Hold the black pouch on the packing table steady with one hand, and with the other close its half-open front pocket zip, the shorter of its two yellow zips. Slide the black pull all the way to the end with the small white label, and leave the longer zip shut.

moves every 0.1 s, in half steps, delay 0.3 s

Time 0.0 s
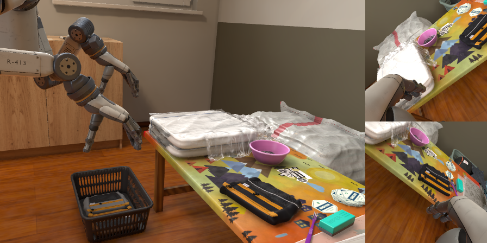C517 R464575435500600499591500542096t515488623i521606624m504606625r487607622l472604602e390515384 L453560504500600501409500458096t515512623i521394624m504394625r487393622l472396602e389552528

hold
Rt507504501i500503499m500501500
Rt537527501i501509496m500509499r500504499
Rt558557487i503525486m500522495r499513495l497504497
Rt551582467i505530479m500539482r497528485l494509493
Rt511588453i505530475m500535479r496531480l490516486
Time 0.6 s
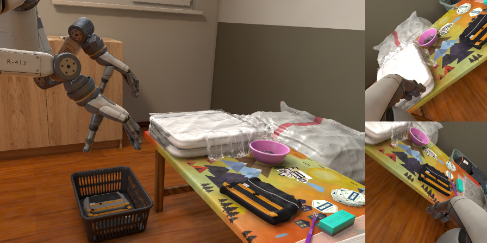C517 R464575435500600499591500542096t516489623i521606624m504606625r487607622l472604602e390515384 L453560504500600501409500457096t515512623i521394624m504394625r487393622l472396602e389552528

Rt486562464i503516485m501522484r496522484l491516485
Ri501505495m501507493r498509492l494508492
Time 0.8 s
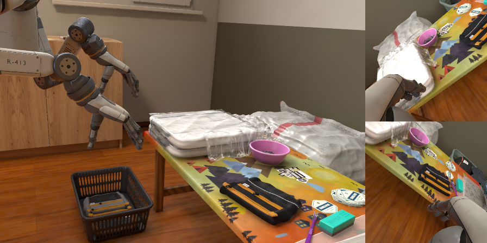C517 R464575435500600499591500542089t552512624i522615620m504616624r487612620l471605602e390515384 L453560504500600501409500458096t515512623i521394624m504394625r487393622l472396602e389552528

Rt487510496i501502498m500499501
Rt493498505i501492508m500473518r500488509l499499500
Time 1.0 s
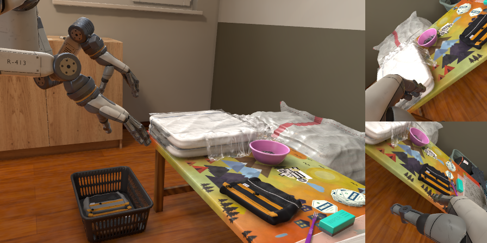C517 R464575435500600499591500542055t581570594i525635606m504644611r485633608l467611598e390515384 L453560504500600501409500458096t515512623i521394624m504394625r487393622l472396602e389552528

Rt491490513i502481515m500417515r503439520l502475513
Rt484483516i502472519m501395474r506402492l511434504
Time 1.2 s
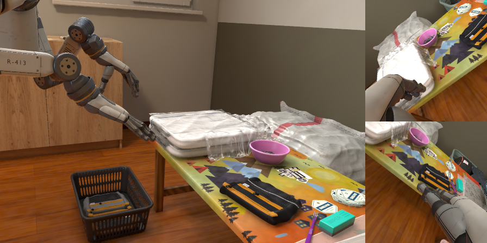C517 R464575435501600499591500542033t564599577i526641600m504651604r483642601l462619590e390515384 L453560504500600501409500458096t515512623i521394624m504394625r487393622l472396602e389552528

Rt478482512i501478513m501422445r507413450l517423471
Rt482487507i500488506r503457439l512449450
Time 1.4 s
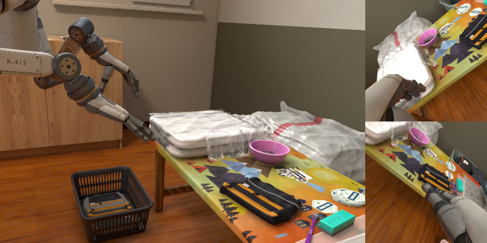C517 R464575435501600499591500542026t559601578i527640602m504645610r483640603l461617592e390515384 L453560504500600501409500458096t515512623i521394624m504394625r487393622l472396602e389552528

Rt491494501i500495502
Rt497498500m500500493
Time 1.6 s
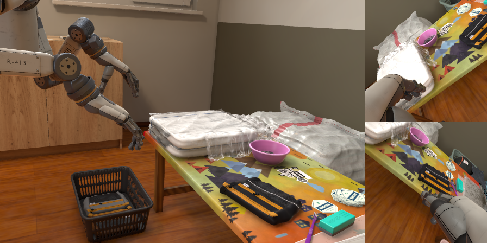C517 R464575435500600499591500542000t551591589i528623615m505569619r487581620l466588606e390515384 L453560504500600501409500458096t515512623i521394624m504394625r487393622l472396602e389552528

Rt499498500m500501494r500500498l501501496
Lt507496501i500497499m500499500
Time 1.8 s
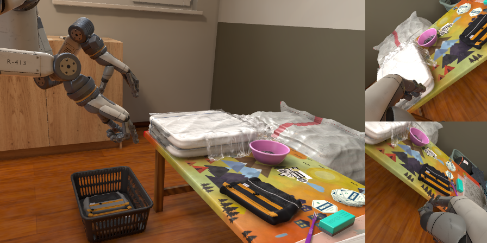C517 R464575435501600499591500542000t536582594i529612621m505540573r490536570l476536572e390515384 L453560504500600501409500458096t515512623i521394624m504394625r487393622l472396602e389552528

Rt500498500l500500498 Lt537474501i501491496m500491499r500496499
Rl500500499 Lt558443487i503475486m500478495r499487495l497496497
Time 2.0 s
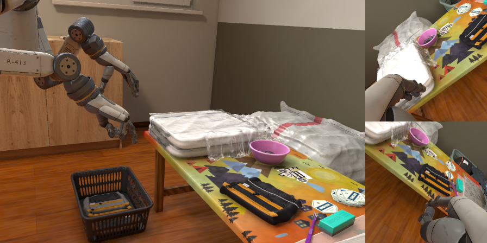C517 R464575435501600499591500542000t533580594i529610621m505540568r490538559l478537557e390515384 L453560504500600501409500458096t515512623i521394624m504394625r487393622l472396602e389552528

Lt551418467i505470479m500461483r496472485l494491493
Lt511412453i505470475m500464479r496469480l490484486
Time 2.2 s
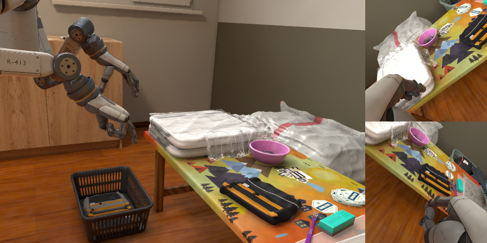C517 R464575435501600499591500542000t533579595i529610621m505541564r490538559l478537556e390515384 L453560504500600501409500458096t516511623i521394624m504394625r487393622l472396602e389552528

Lt486438464i503484485r496479484l491484485
Lt480468481i501492491m501491491r498489489l493487487
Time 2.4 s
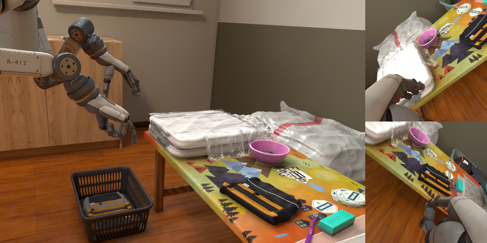C517 R464575435501600499591500542000t533578594i529610621m505541564r490538559l478537555e390515384 L453560504500600501409500457089t552489624i522385620m504384624r487388620l471395602e389552528

Ll497495494
Lt492495499i500498497l499497496
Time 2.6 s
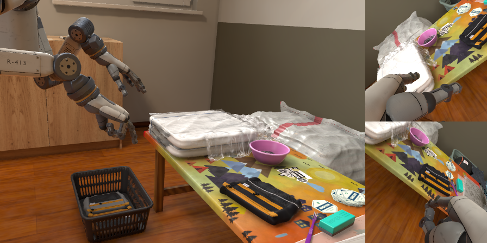C517 R464575435501600499591500542000t533578594i529610621m505541564r490538559l478537555e390515384 L453560504500600501409500457055t580431595i525365606m504356611r484366608l467389598e389552528

R508498501e503510505 L506500499
R520496503e511526510 L515498496500504498500t496498499
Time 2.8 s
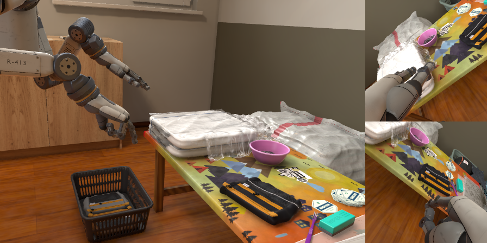C517 R464575435501600499591500543000t533578594i529610621m505541564r490538559l478537555e390515384 L453560504500600501409500457033t564401577i526359600m504348604r483358600l462380589e389552528

R543494509e535536508 L532496493501508496500t499499499e525492510
R568490515500500498500e571534500 L550494490501510494500t499499499e541486521
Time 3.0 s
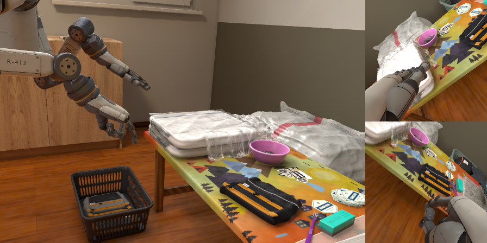C517 R464575435501600499591500543000t533578594i529610621m505541564r490538559l478537555e390515384 L453560504500600501409500457030t559399576i526360601m505347602r482356598l460378586e389552528

R590484519500502498500 L567492487500512490500t499499499e551478525
R600482521500502498500 L576492484500516490500e555474525
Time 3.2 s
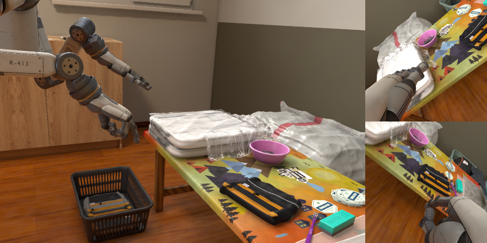C517 R466575436500600499591500542000t533578594i529610621m505541564r490538559l478537555e391517385 L454560504501600501409501459029t557397575i526359601m505347602r482355597l460377585e390551528

R606478522503502496500 L580490483500516488500e555470525
R606476522 L582488483500516488500e553466523
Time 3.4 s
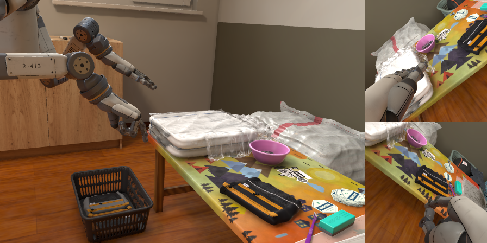C517 R473574437501600500591499542000t533578594i529610621m505541564r490538559l478537555e398521385 L460559503503600501408503462028t556396575i526359601m505347602r482355597l460377585e394550530

R604474521501502496500 L580488483500516488500e551464521
R608470522501502496500 L582488483500518488500e553458525
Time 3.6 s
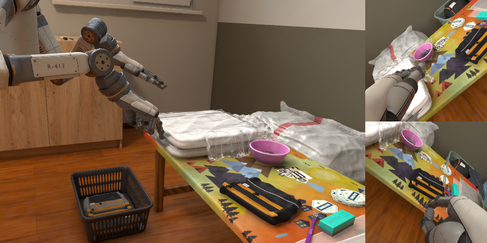C517 R484572440501600500591499542000t533578594i529610621m505541564r490538559l478537555e410523385 L468559502506600502406506467028t555396574i526359601m505347602r482355597l460377585e400547533

R606468522503502496500 L580486483500518488500e555452525
R604466521 L578484483500516488500e551446523
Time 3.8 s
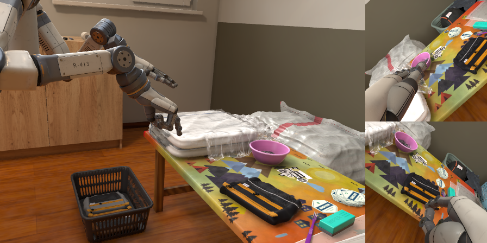C517 R496569442502600501591498541000t533578594i529610621m505541564r490538559l478537555e422524386 L477558500510599501404510473028t555396574i526359601m505347602r482355597l460377585e406543536

R602464523503500496500 L578484483498516488500e550444518
R601458525501502494500 L580482483498516488500e547440512
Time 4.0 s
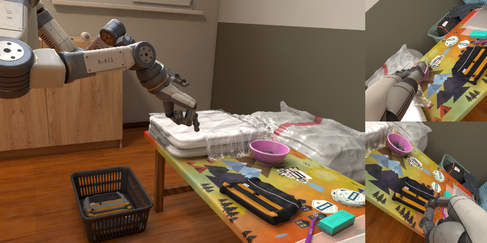C517 R507566445503600501592497540000t533578594i529610621m505541564r490538559l478537555e433523389 L486557498514599501403514480028t555396574i526359601m505347602r482355597l460377585e412539538

R597454524501502494500 L578482485500516488500e544440505
R598446522 L580478483500516488500e543436497
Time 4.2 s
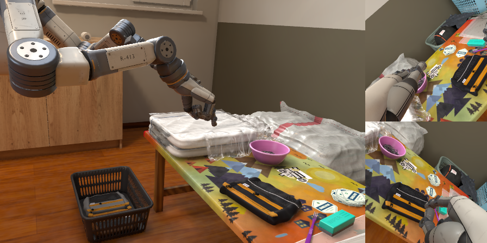C517 R518562447503600501592496540000t533578594i529610621m505541564r490538559l478537555e442523394 L494555497518598501403518486028t555396574i526359601m505347602r482355597l460377585e418533540

R592440521501500496500 L578476483500516488500e540436490
R585432522501502494500 L576472482500516488500e535434484
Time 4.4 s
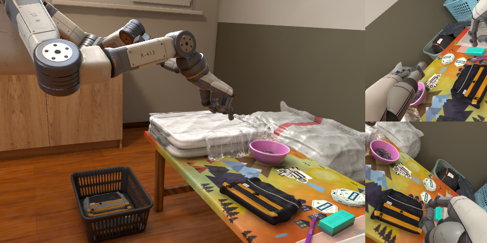C517 R529558449505600502592495539000t533578594i529610621m505541564r490538559l478537555e450523401 L503554495522598499403522492028t555396574i526359601m505347602r482355597l460377585e423527542

R574426518 L572468484500518488500e532434477
R557424513501500496500 L561464486500518488500e524440478
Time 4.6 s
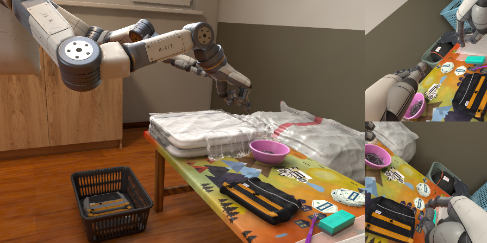C517 R540552451505600502592494538000t533578594i529610621m505541564r490538559l478537555e458522409 L512552493525597499403525498028t555396574i526359601m505347602r482355597l460377585e428520541

R539426511501500494500 L548462490498516486500e519450485
R523436508501502494500 L534464493500514488500e509462493
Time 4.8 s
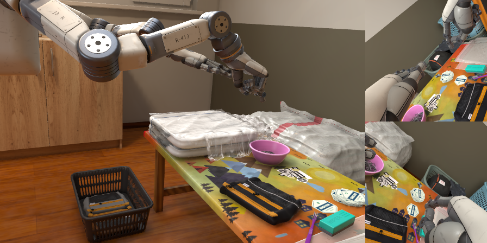C517 R549545453507600503592493538000t533578594i529610621m505541564r490538559l478537555e465518416 L520549492529596497404529503028t555396574i526359601m505347602r482355597l460377585e432512539

R512454504 L519470495499512492500e506472499
R504470501 L509478497501508494500
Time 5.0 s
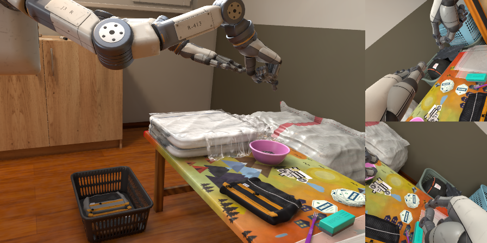C517 R555537455507600503592492537000t533578594i529610621m505541564r490538559l478537555e470512422 L527545490532595496406533510028t555396574i526359601m505347602r482355597l460377585e435506537

R500486500 L502490500501504496500
R500496500 L500498500
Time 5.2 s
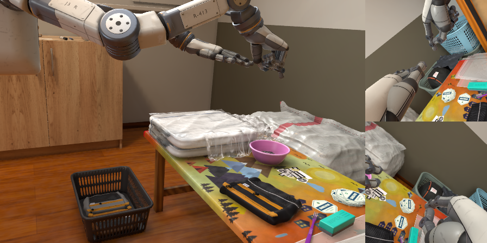C517 R558530456509600503592490537000t533578594i529610621m505541564r490538559l478537555e472508424 L531541490536593494408537515028t555396574i526359601m505347602r482355597l460377585e436501536

hold
hold
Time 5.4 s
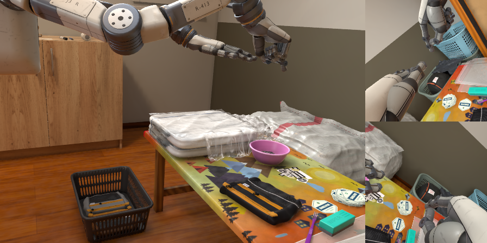C517 R558526456510599503593490537000t533578594i529610621m505541564r490538559l478537555e473506425 L533539489538592493409538518028t555396574i526359601m505347602r482355597l460377585e437499536

L500500500
L500502500
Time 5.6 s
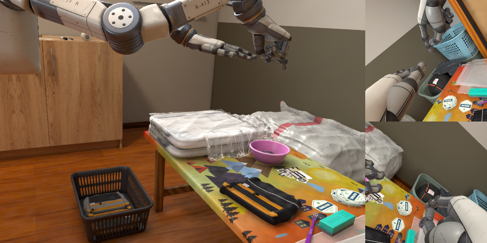C517 R558525456510599503593490537000t533578594i529610621m505541564r490538559l478537555e473506425 L533538489538592492410539519028t555396574i526359601m505347602r482355597l460377585e437499536

R500506500e500510502 L500506500e500506500
R500514500e500518502 L500514500e500514500
R500522502e500522500 L500522500e500522500
R500528500e500528498 L500528500e500528500
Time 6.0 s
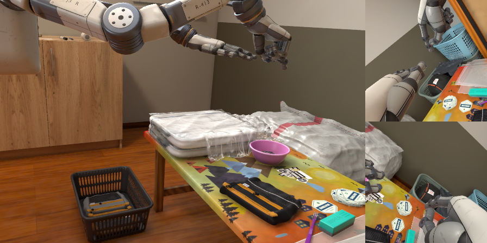C517 R558526456510599503592490537000t533578594i529610621m505541564r490538559l478537555e473506425 L533539489538592492410539519028t555396574i526359601m505347602r482355597l460377585e437499536

R500534500e500534500 L500534500e500534500
R500540500e500540500 L500540500e500538500
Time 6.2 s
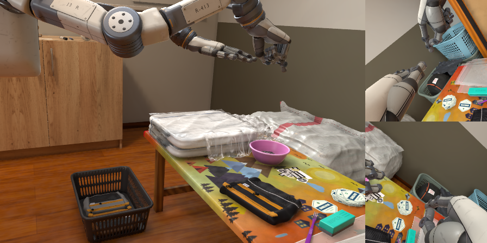C517 R558528456510599503592490537000t533578594i529610621m505541564r490538559l478537555e473507425 L533541489538592492410539519028t555396574i526359601m505347602r482355597l460377585e437501536

R500548500e498546500 L500546500e500544500
R500554500e498548498 L500552500e500548498
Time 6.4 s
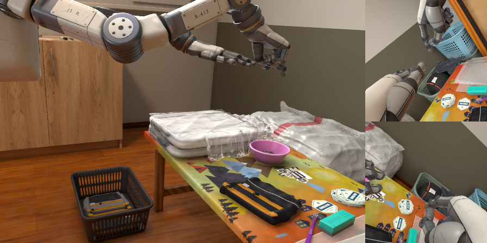C517 R558531456510599503592490537000t533578594i529610621m505541564r490538559l478537555e473510425 L533544489538592492410539519028t555396574i526359601m505347602r482355597l460377585e437504536

R500548500e498544500 L500548500e500546498
R500542500e500540500 L500544500e500542500
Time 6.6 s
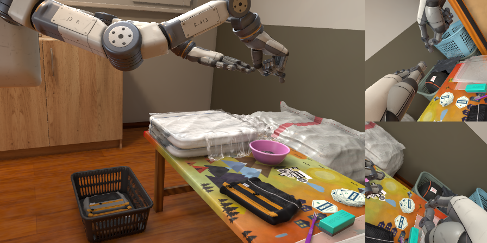C517 R558536456510599503592490537000t533578594i529610621m505541564r490538559l478537555e473515425 L532549489538592492410539519028t555396574i526359601m505347602r482355597l460377585e437508536

R500540500e500542500 L500542500e500542500
R500540500e500544500 L500542500e500542500
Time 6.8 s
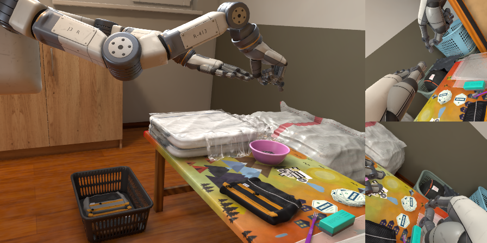C517 R558542456510599503592490537000t533578594i529610621m505541564r490538559l478537555e473520425 L533554489538592492410539519028t555396574i526359601m505347602r482355597l460377585e436513536

R500542500e500544500 L500542500e500544500
R500542500e500544500 L500542500e500544500
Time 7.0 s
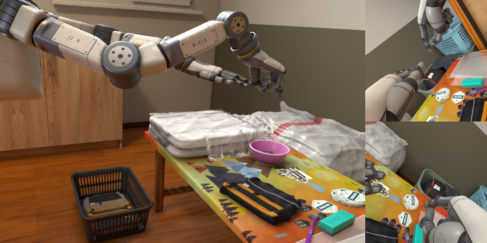C517 R558546456510599503592490537000t533578594i529610621m505541564r490538559l478537555e473524425 L533559489538592492410539519028t555396574i526359601m505347602r482355597l460377585e436518536

R500544500e500544500 L500544500e500544500
R500544500e500544500 L500544500e500544500
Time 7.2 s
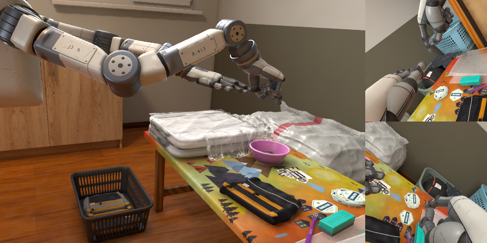C517 R558551456510599503592490537000t533578594i529610621m505541564r490538559l478537555e473529425 L533564489538592492410539519028t555396574i526359601m505347602r482355597l460377585e436522536

R500546500e500546500 L500546500e500546500
R500546500e500546500 L500546500e500546500
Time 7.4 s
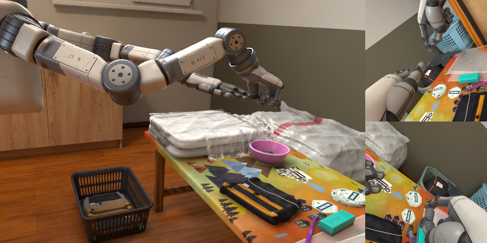C517 R558555456510599503592490537000t533578594i529610621m505541564r490538559l478537555e473534425 L533568489538592492410539519028t555396574i526359601m505347602r482355597l460377585e436527536

R500546500e500546500 L500546500e500546500
R500546500e500546500 L500546500e500546500
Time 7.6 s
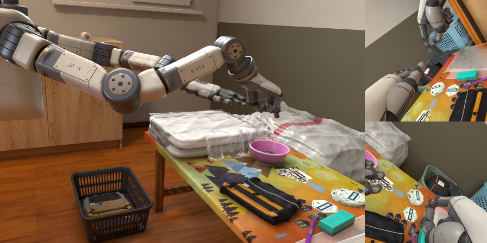C517 R558560456510599503592490537000t533578594i529610621m505541564r490538559l478537555e473539425 L533573489538592492410539519028t555396574i526359601m505347602r482355597l460377585e436532536

R500546500e500546500 L500544500e500544500
R500546500e500544500 L500544500e500544500
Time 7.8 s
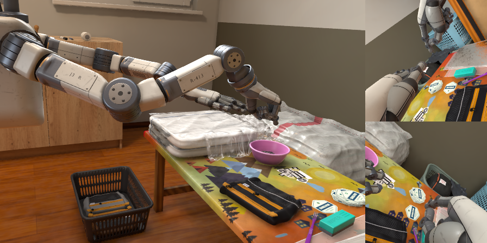C517 R558565456510599503592490537000t533578594i529610621m505541564r490538559l478537555e473544425 L533578489538592492410539519028t555396574i526359601m505347602r482355597l460377585e436537536

R500540500e500542500 L500540500e500542500
R500544500e500544500 L500544500e500544500
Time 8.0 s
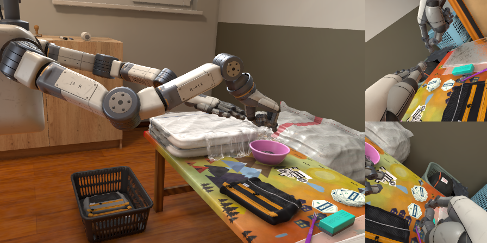C517 R558570456510599503592490537000t533578594i529610621m505541564r490538559l478537555e473549425 L533583489538592492410539519028t555396574i526359601m505347602r482355597l460377585e436542536

R500546500e500546500 L500546500e500546500
R500546500e500544500 L500546500e500546500
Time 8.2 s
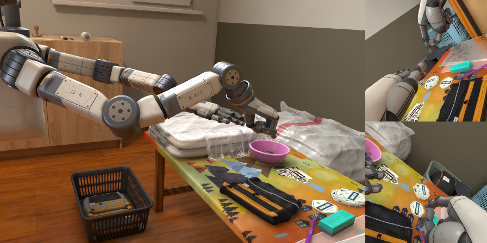C517 R558575456510599503592490537000t533578594i529610621m505541564r490538559l478537555e473553425 L533588489538592492410539519028t555396574i526359601m505347602r482355597l460377585e436547536

R500542500e500542500 L500544500e500544500
R500542500e500542500 L500542500e500542500
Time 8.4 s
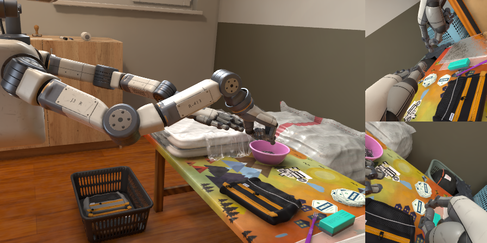C517 R558580456510599503592490537000t533578594i529610621m505541564r490538559l478537555e473558425 L533593489538592492410539519028t555396574i526359601m505347602r482355597l460377585e436552536

R500542500e500542500 L500542500e500542500
R500540500e500542500 L500540500e500540500
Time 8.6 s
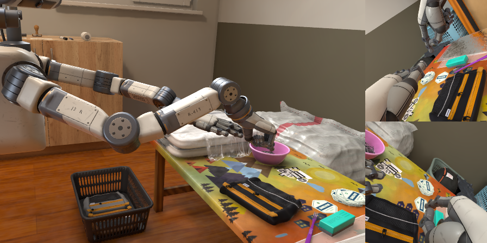C517 R558585456510599503592490537000t533578594i529610621m505541564r490538559l478537555e473563425 L533598489538592492410539519028t555396574i526359601m505347602r482355597l460377585e436556536

R500542500e500542500 L500542500e500542500
R500542500e500542500 L500544500e500542500
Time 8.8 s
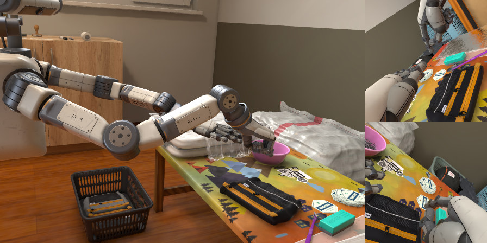C517 R558589456510599503592490537000t533578594i529610621m505541564r490538559l478537555e473568425 L533602489538592492410539519028t555396574i526359601m505347602r482355597l460377585e436561536

R500542500e500542500 L500542500e500542500
R500540500e500542500 L500540500e500542500
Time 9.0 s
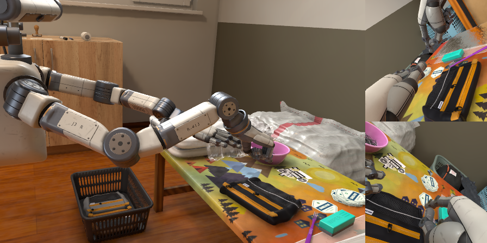C517 R558594456510599503593490537000t533578594i529610621m505541564r490538559l478537555e473572425 L533606489538592492410539519028t555396574i526359601m505347602r482355597l460377585e436565536

R500542500e500542500 L500542500e500542500
R500544500e500544500 L500544500e500542500
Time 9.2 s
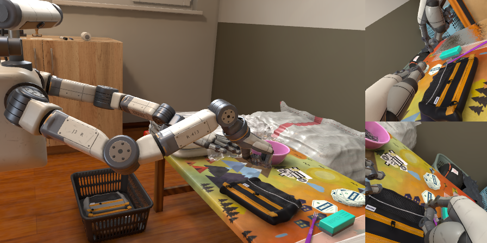C517 R558598456510599503592490537000t533578594i529610621m505541564r490538559l478537555e473577425 L533611489538592492410539519028t555396574i526359601m505347602r482355597l460377585e436570536

R500546500e500544500 L500544500e500544500
R500540500e500542500 L500540500e500542500
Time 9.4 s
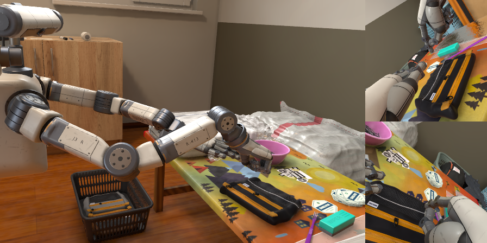C517 R558603456510599503592490537000t533578594i529610621m505541564r490538559l478537555e473581425 L533616489538592492410539519028t555396574i526359601m505347602r482355597l460377585e436575536

R500538500e500540500 L500538500e500540500
R500532500e502538500 L500534500e500536502
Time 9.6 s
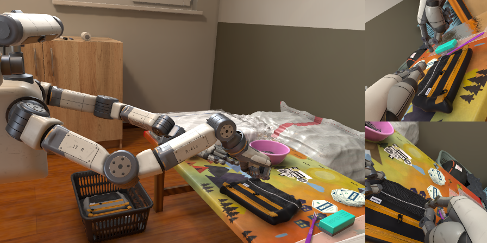C517 R558608456510599503592490537000t533578594i529610621m505541564r490538559l478537555e473586425 L533621489538592492410539519028t555396574i526359601m505347602r482355597l460377585e436579536

R500528500e502534500 L500528500e502532502
R500522500e502524500 L500520500e498524502
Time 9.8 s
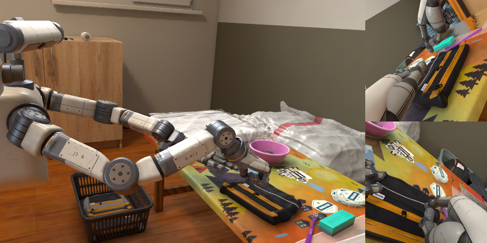C517 R558612456510599503593490537000t533578594i529610621m505541564r490538559l478537555e473591425 L533625489538592492410539519028t555396574i526359601m505347602r482355597l460377585e436584536

R500514500e500514500 L500512500e500514500
hold
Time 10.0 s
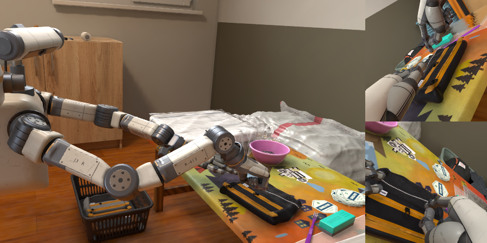C517 R558615456510599503592490537000t533578594i529610621m505541564r490538559l478537555e473595425 L533629489538592492410539519028t555396574i526359601m505347602r482355597l460377585e437588536

L500504500
hold
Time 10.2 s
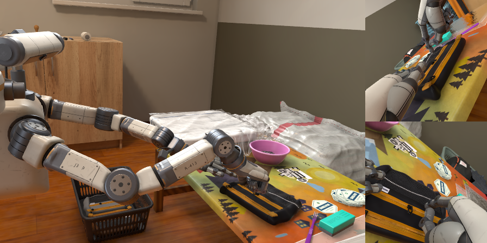C517 R558617456510599503593490537000t533578594i529610621m505541564r490538559l478537555e473598425 L533630489538592492410539519028t555396574i526359601m505347602r482355597l460377585e437591536

hold
L498506502
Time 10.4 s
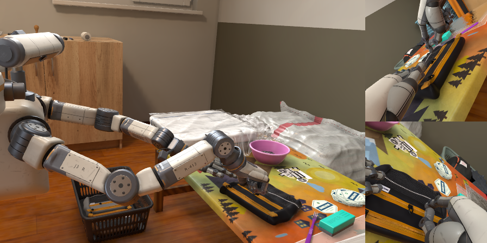C517 R558618456510599503592490537000t533578594i529610621m505541564r490538559l478537555e473598425 L533631489538592492410539519028t555396574i526359601m505347602r482355597l460377585e437591536

L495518505
L492532509
L490538509
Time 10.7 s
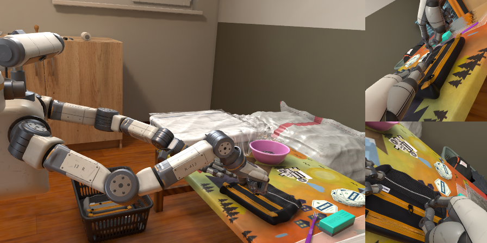C517 R558618456510599503592490537000t533578594i529610621m505541564r490538559l478537555e473598425 L533631489538592492410539519028t555396574i526359601m505347602r482355597l460377585e437591536

L490538509
L493534507
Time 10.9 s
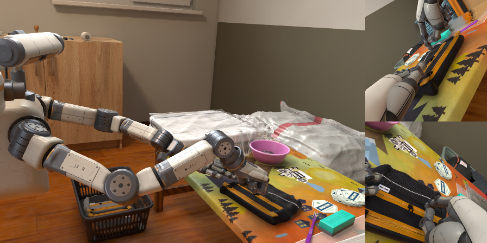C517 R558618456510599503592490537000t533578594i529610621m505541564r490538559l478537555e473598425 L532633490538592492410539519028t555396574i526359601m505347602r482355597l460377585e436592537

L495528505
L497520504500498502500i500498497
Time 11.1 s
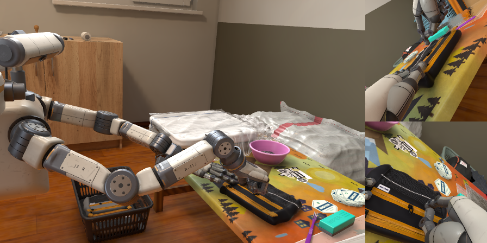C517 R558618456510599503592490537000t533578594i529610621m505541564r490538559l478537555e473598425 L531637491538592492410539519028t555396574i526359601m505347602r482355597l460377585e436595538

Li500498497m499500500
Lm499501501
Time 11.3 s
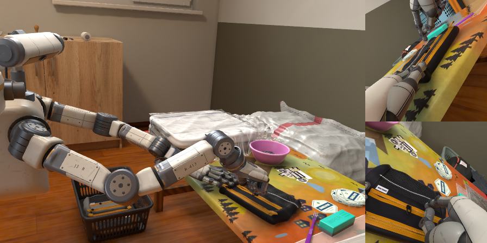C517 R558618456510599503592490537000t533578594i529610621m505541564r490538559l478537555e473598425 L530640491539592492410540519029t555396574i527358599m505346602r482355597l460377585e435597539

L500508502i500499497
Li500499497
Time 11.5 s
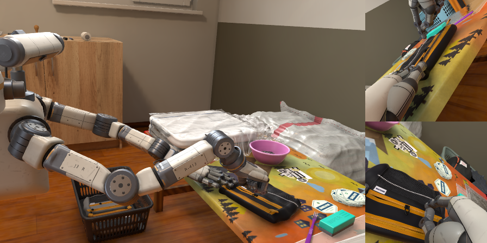C517 R558618456510599503592490537000t533578594i529610621m505541564r490538559l478537555e473598425 L530641492539592492410540518029t555396574i527357598m505346601r482355597l460377585e434598539

Li500499497
Li500500497
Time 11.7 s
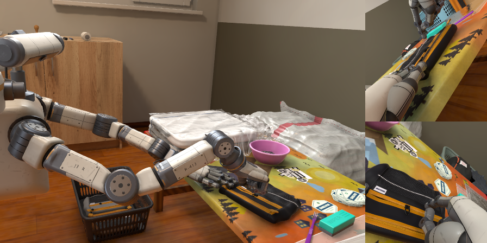C517 R558618456510599503592490537000t533578594i529610621m505541564r490538559l478537555e473598425 L530641492539592492410540518030t555396574i527357597m505346601r482355597l460377585e434598539

Lm499502502
Li500501498
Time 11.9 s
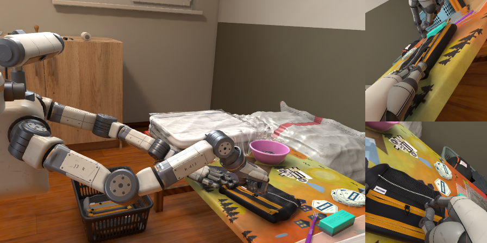C517 R558618456510599503592490537000t533578594i529610621m505541564r490538559l478537555e473598425 L530642492539592492410540518030t555396574i527356597m505346601r482355597l460377585e434598539

hold
Li500502502m499502502
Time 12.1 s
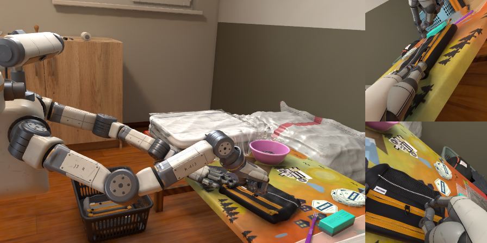C517 R558618456510599503592490537000t533578594i529610621m505541564r490538559l478537555e473598425 L530642492539592492410540518031t555396574i527355595m505346601r482355597l460377585e434598539

hold
R498504502 Li500503504m499502503
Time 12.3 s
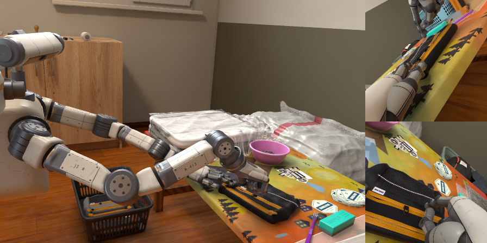C517 R558618456510599503592490537000t533578594i529610621m505541564r490538559l478537555e473598425 L530642492539592492410539518030t555396574i527355592m504346601r482355597l460377585e434599539

R493510507502500500500 Li500503504
R488518510 L498504500i500503505
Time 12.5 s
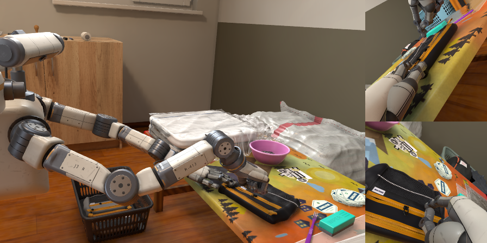C517 R558618456510599503592490537000t533578594i529610621m505541564r490538559l478537555e473598425 L530642492538592492410539518030t555396574i527355592m504346601r482355597l460377585e434599539

R486526510 Li500502503
R488530508 L500504500i500502503
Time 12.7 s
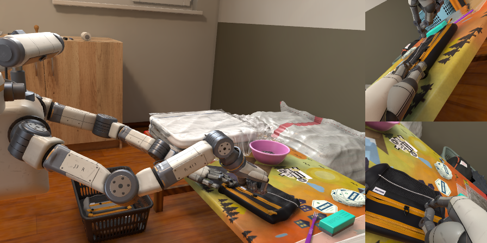C517 R558618456510599504592490537000t533578594i529610621m505541564r490538559l478537555e473599425 L530642492538592492410539518030t555396574i527356593m504346601r482355597l460377585e434599539

R493528505 L500504500i500502503m500502502
R498522502 Li500502504
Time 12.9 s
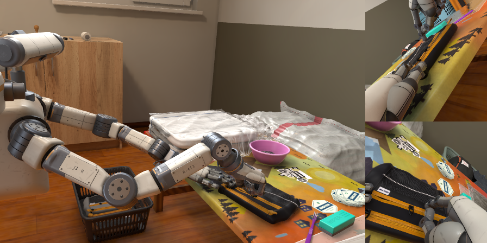C517 R557620457510599504592489537000t533578594i529610621m505541564r490538559l478537555e472600424 L530642492539592492410539518030t555396574i527356595m504346602r482355597l460377585e434599539

R500514500 Li500503504
R500508500 L500506500i500503504
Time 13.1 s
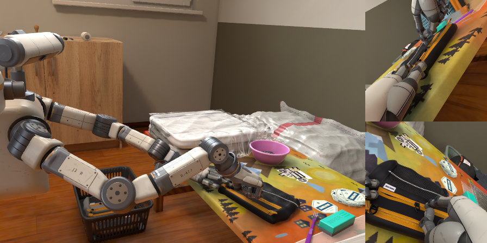C517 R555624458510599504593489536000t533578594i529610621m505541564r490538559l478537555e471603423 L530642492539592492410539518030t555396574i527356595m504347602r482355597l460377585e434599539

Li500503504
hold
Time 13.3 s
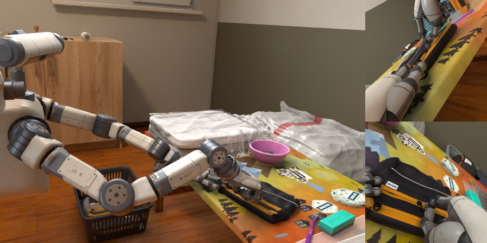C517 R555626458510599504593489536000t533578594i529610621m505541564r490538559l478537555e471604423 L530642492539592492410539518030t555396574i527356596m504347602r482355597l460377585e434599539

hold
Li500502502m500501501
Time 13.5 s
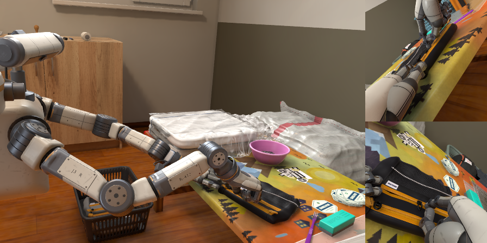C517 R555626458510599504592489536000t533578594i529610621m505541564r490538559l478537555e470604423 L530642492539592492410539518029t555396574i527356596m504347602r482355597l460377585e434599539

Li500503503
R500504500
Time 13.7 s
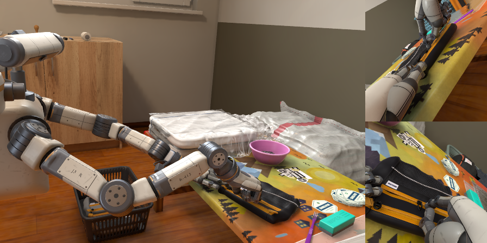C517 R555626458510599504592489536000t533578594i529610621m505541564r490538559l478537555e470604423 L530642492539592492410539518029t555396574i527356597m504347602r482355597l460377585e434599539

L498506502
hold
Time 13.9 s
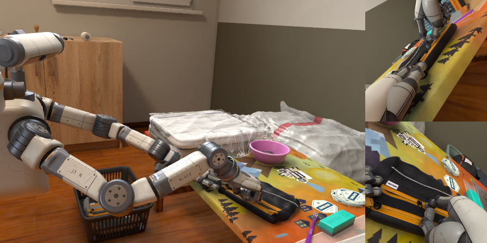C517 R555626458510599504592489536000t533578594i529610621m505541564r490538559l478537555e470604423 L530642492539592492410539518029t555396574i527356597m504347602r482355597l460377585e434599539

L500504500
L500504500
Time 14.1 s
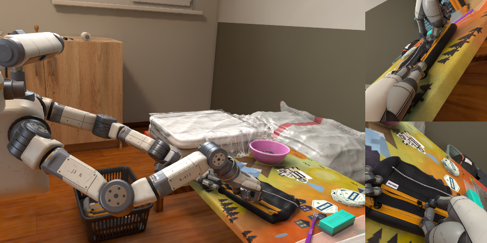C517 R555626458510599504592489536000t533578594i529610621m505541564r490538559l478537555e470604423 L530642492539592492410539518029t555396574i527357597m504347602r482355597l460377585e434599539

hold
Li500502502
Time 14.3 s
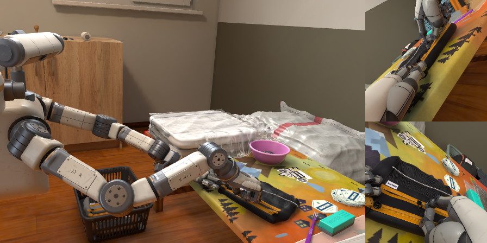C517 R555626458510599504592489536000t533578594i529610621m505541564r490538559l478537555e470605423 L530643492539592492410539518029t555396574i527357597m504347602r482355597l460377585e434599539

R498502502500498500500
R495502503500496500500
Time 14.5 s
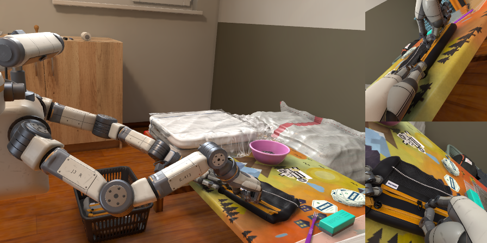C517 R555626458510599504592489536000t533578594i529610621m505541564r490538559l478537555e470605423 L530643492539592492410539518029t555396574i527357597m504347602r482355597l460377585e434599539

R495502505500490502500 L498506500
R493502507500486502500i500499500
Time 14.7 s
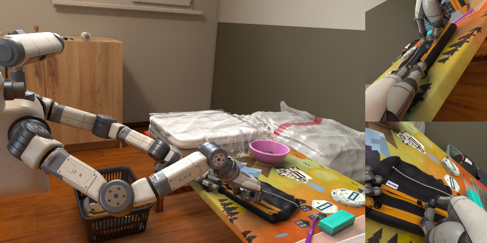C517 R555626458510599504592489537000t533578594i529610621m505541564r490538559l478537555e470605423 L530643492539592492410539518029t555396574i527357597m504347602r482355597l460377585e434599539

R492502513500480500500
R489504516500474500500 L500504500i500502503
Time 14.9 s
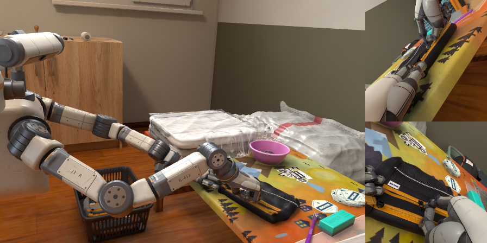C517 R555627459510599505592489538000t533578594i529610621m505541564r490538559l478537555e470605423 L530643492539592492410539518029t555396574i527356596m504347602r482355597l460377585e434599539

R489504518500472502500
R489504518500472502500
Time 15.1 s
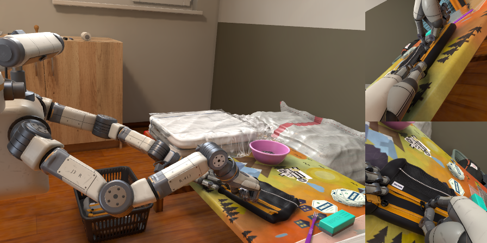C517 R554627460509599505589489544000t533578594i528610621m505541564r490538559l478537555e470605423 L530643492539592492410539518029t555396574i527356596m504347602r482355597l460377585e434599539

R489504518500472500500
R491504519500472500500
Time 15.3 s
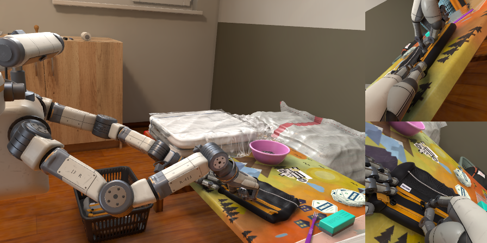C517 R553627461509599506584489553000t533578594i528610621m505541564r490538559l478537555e470605423 L530643492539592492410539518030t555396574i527356596m504347602r482355597l460377585e434599539

R493504517500476500500 Li500502502
R493504517500480500500
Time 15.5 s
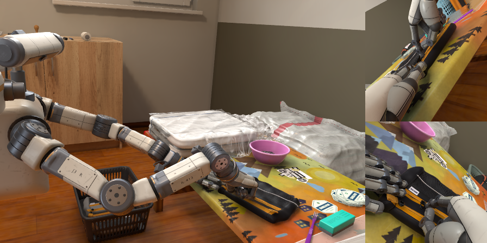C517 R551627464508599507578489561000t533578594i528610621m505541564r490538559l478537555e471604424 L530643492539592492410539518029t555396574i527356596m504347602r482355597l460377585e434599539

R494504513500482502500i501499501
R496502512500484502500 Li500503504
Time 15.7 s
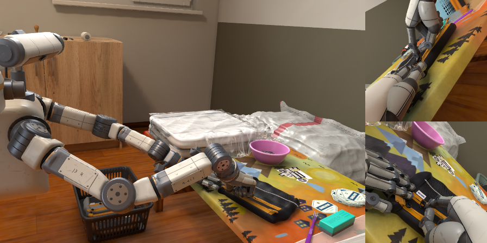C517 R551627465508599508572489569000t533578594i528610621m505541564r490538559l478537555e471604424 L530643492539592492410539518029t555396574i527356596m504347602r482355597l460377585e434599539

R496502510500488500500
R497502508500490500500
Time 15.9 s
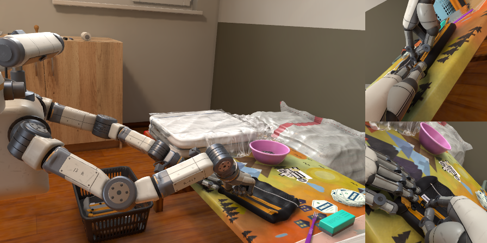C517 R550628467507599508566489574000t533578594i528610621m505541564r490538559l478537555e472603426 L530643492539592492410539518029t555396574i527356596m504347602r482355597l460377585e434599539

R499502506 L500506500i500502502
R499502506500496500500i502500500 Li500503503m500501501
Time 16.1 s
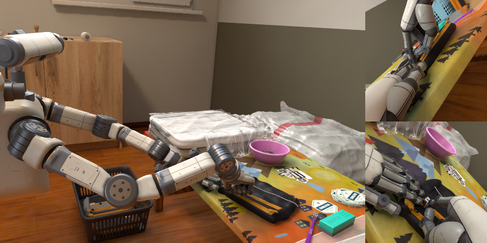C517 R549628468506599509562489577000t533578594i529610622m505541564r490538559l478537555e472602427 L530643492539592492410539518030t555396574i527356596m504347602r482355597l460377585e434599539

L498504500i500502502
Ri503501499 Li500503502
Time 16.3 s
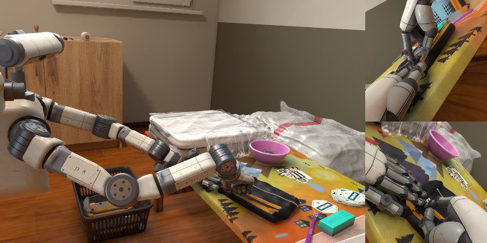C517 R549628469506599509560489579000t533578594i528609622m505541564r490538559l478537555e473602427 L530643492539592492410540518029t555396574i527357597m504347602r482355597l460377585e434599539

hold
hold
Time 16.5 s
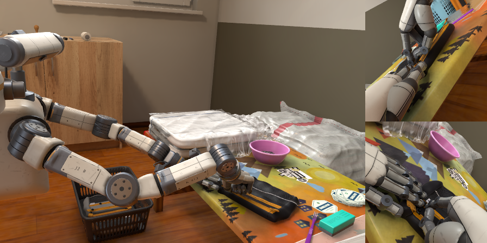C517 R549628469506599509559489580000t533578594i527609622m505541564r490538559l478537555e473602428 L530643492539592492410540518029t555396574i526357597m504347602r482355597l460377585e434599539

L500506498i500504504m500500501
Li501503504r501500500
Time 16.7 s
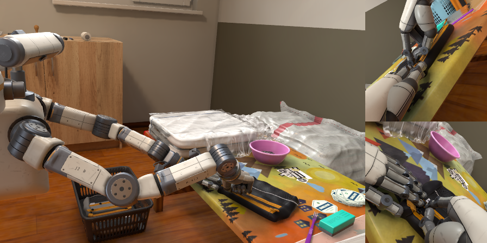C517 R549628469506599509559489580000t533578594i528609622m505541564r490538559l478537555e473602428 L530643492539592492410540518029t555396574i526357597m504347602r482355597l460377585e434599539

R500500500
R500494500i503501500 Li501503504m499500500
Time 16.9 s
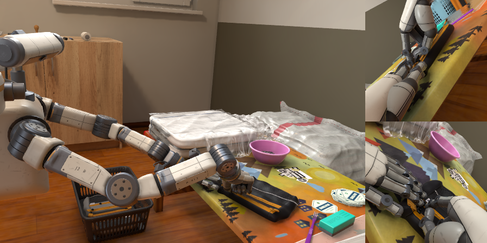C517 R549628469506599509559489580000t533578594i528609621m505541564r490538559l478537555e473602428 L530643492539592492410540518029t555396574i526357597m504347602r482355597l460377585e434599539

R498486500 Li501502503m500500499
R498474500 L498500500i501502502
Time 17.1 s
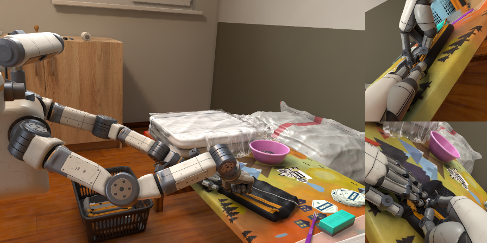C517 R549628469506599509559489580000t533578594i528609621m505541564r490538559l478537555e473602428 L530643492539592492410540518029t555396574i526358597m504346601r482355597l460377585e434599539

R496460497 L496494497i501501502
R494446487i499500500 L494484497
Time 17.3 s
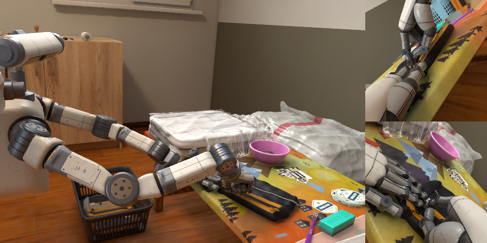C517 R549627469506599509559489580000t533578594i528609622m505541564r490538559l478537555e473601428 L530643492539592492410540518029t555396574i526358598m504345601r482355597l460377585e434600539

R489436480 L494470499i500501501
R484430473i498500500 L490452500i500501501m500499498
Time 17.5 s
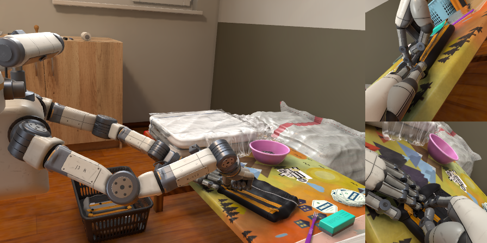C517 R549624469506599509559489580000t533578594i531610622m505541564r490538559l478537555e473600428 L530643492539592492410540518029t555396574i527358598m504346602r482355597l460377585e434599539

R480432464 L482432501i500500499m500498496e503460529
R478440462 L469418501500502500500m500498497e504442539
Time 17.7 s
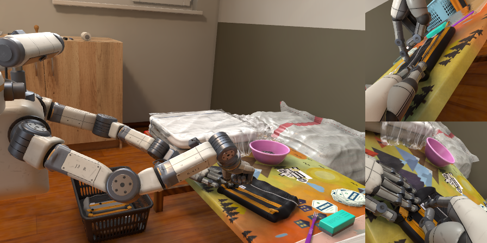C517 R548618468506599509559489580000t533578594i530610622m505541564r490538559l478537555e474598427 L529640491539592492410539518029t555396574i527357598m504347603r483355597l460377585e434599540

R480454464498500502500 L457416503i500497496e496442546
R483470471 L453428502
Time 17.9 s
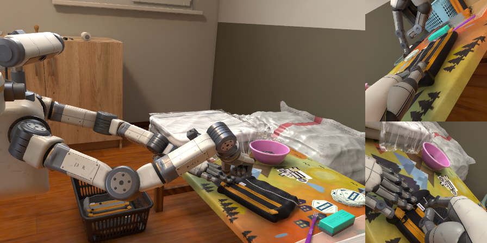C517 R546610465506599509559489580000t533578594i529610622m505541564r490538559l478537555e474596425 L528635492538592492410539518027t555396574i527360601m504349605r483355597l460377585e434597541

R487484480 L457446501
R494494489 L471470501
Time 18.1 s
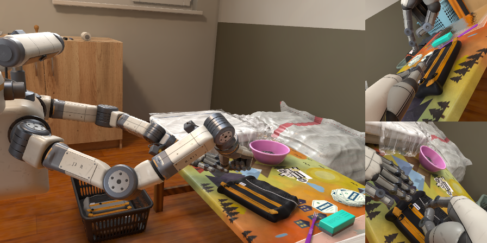C517 R543604460506599509559489580000t533578594i529610622m505541564r490538559l478537555e474593423 L524626492539592492410539518026t555396574i527360601m504349605r483355597l460377585e434591546

L488488500
hold
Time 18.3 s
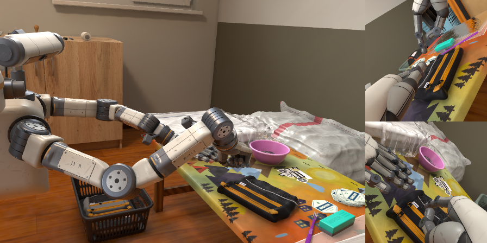C517 R542601457506599508559490580000t533578594i529610622m505541564r490538559l478537555e473592421 L519618492539592492410540518026t555396574i527360601m504349606r483355597l460377585e433586551

L500500500
hold
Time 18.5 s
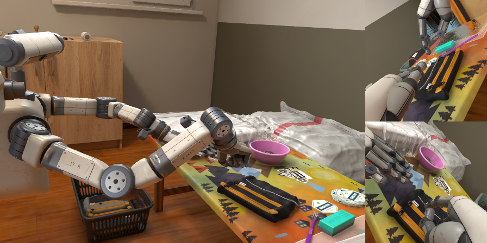C517 R541601457506599508559490580000t533578594i529610622m505541564r490538559l478537555e473592420 L517616492539592492410539518026t555396574i527360601m504349606r483355597l460377585e433584553

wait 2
R500498500
hold
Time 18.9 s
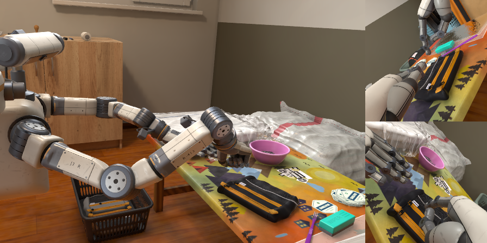C517 R541601457506599508559490580000t533578594i529610622m505541564r490538559l478537555e473592420 L517615492538592492410539518026t555396574i527360601m504349606r483355597l460377585e432584553

hold
hold
hold
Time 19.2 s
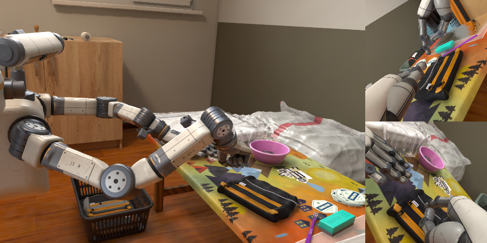C517 R541600457506599508559490580000t533578594i529610622m505541564r490538559l478537555e473592420 L517616492538592492410539518026t555396574i527360601m504349606r483355597l460377585e432584553

hold
hold
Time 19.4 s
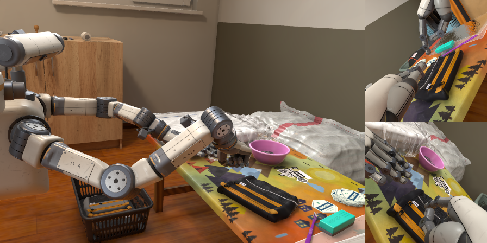C517 R541600457506599508559490580000t533578594i529610622m505541564r490538559l478537555e473592420 L517616492538592492410539518026t555396574i527360601m504349606r483355597l460377585e432584553

hold
hold
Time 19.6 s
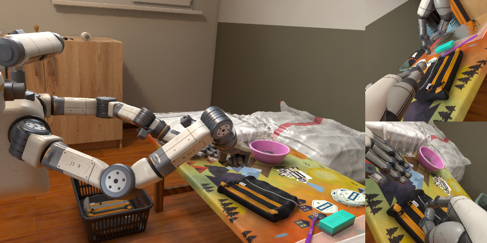C517 R541600457506599508559490580000t533578594i529610622m505541564r490538559l478537555e473592420 L517616492538592492410539518026t555396574i527360601m504349606r483355597l460377585e432584553

hold
hold
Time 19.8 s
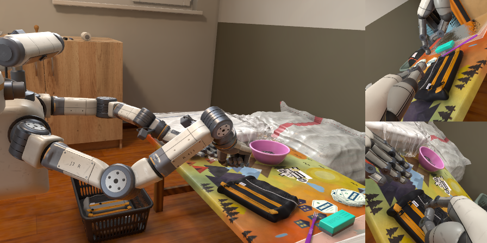C517 R541600457506599508559490580000t533578594i529610622m505541564r490538559l478537555e473592420 L517616492538592492410539518026t555396574i527360601m504349606r483355597l460377585e432584553

hold
hold
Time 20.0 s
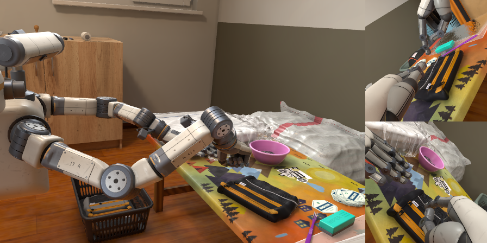C517 R541600457506599508559490580000t533578594i529610622m505541564r490538559l478537555e473592420 L517616492538592492410539518026t555396574i527360601m504349606r483355597l460377585e432584553

done
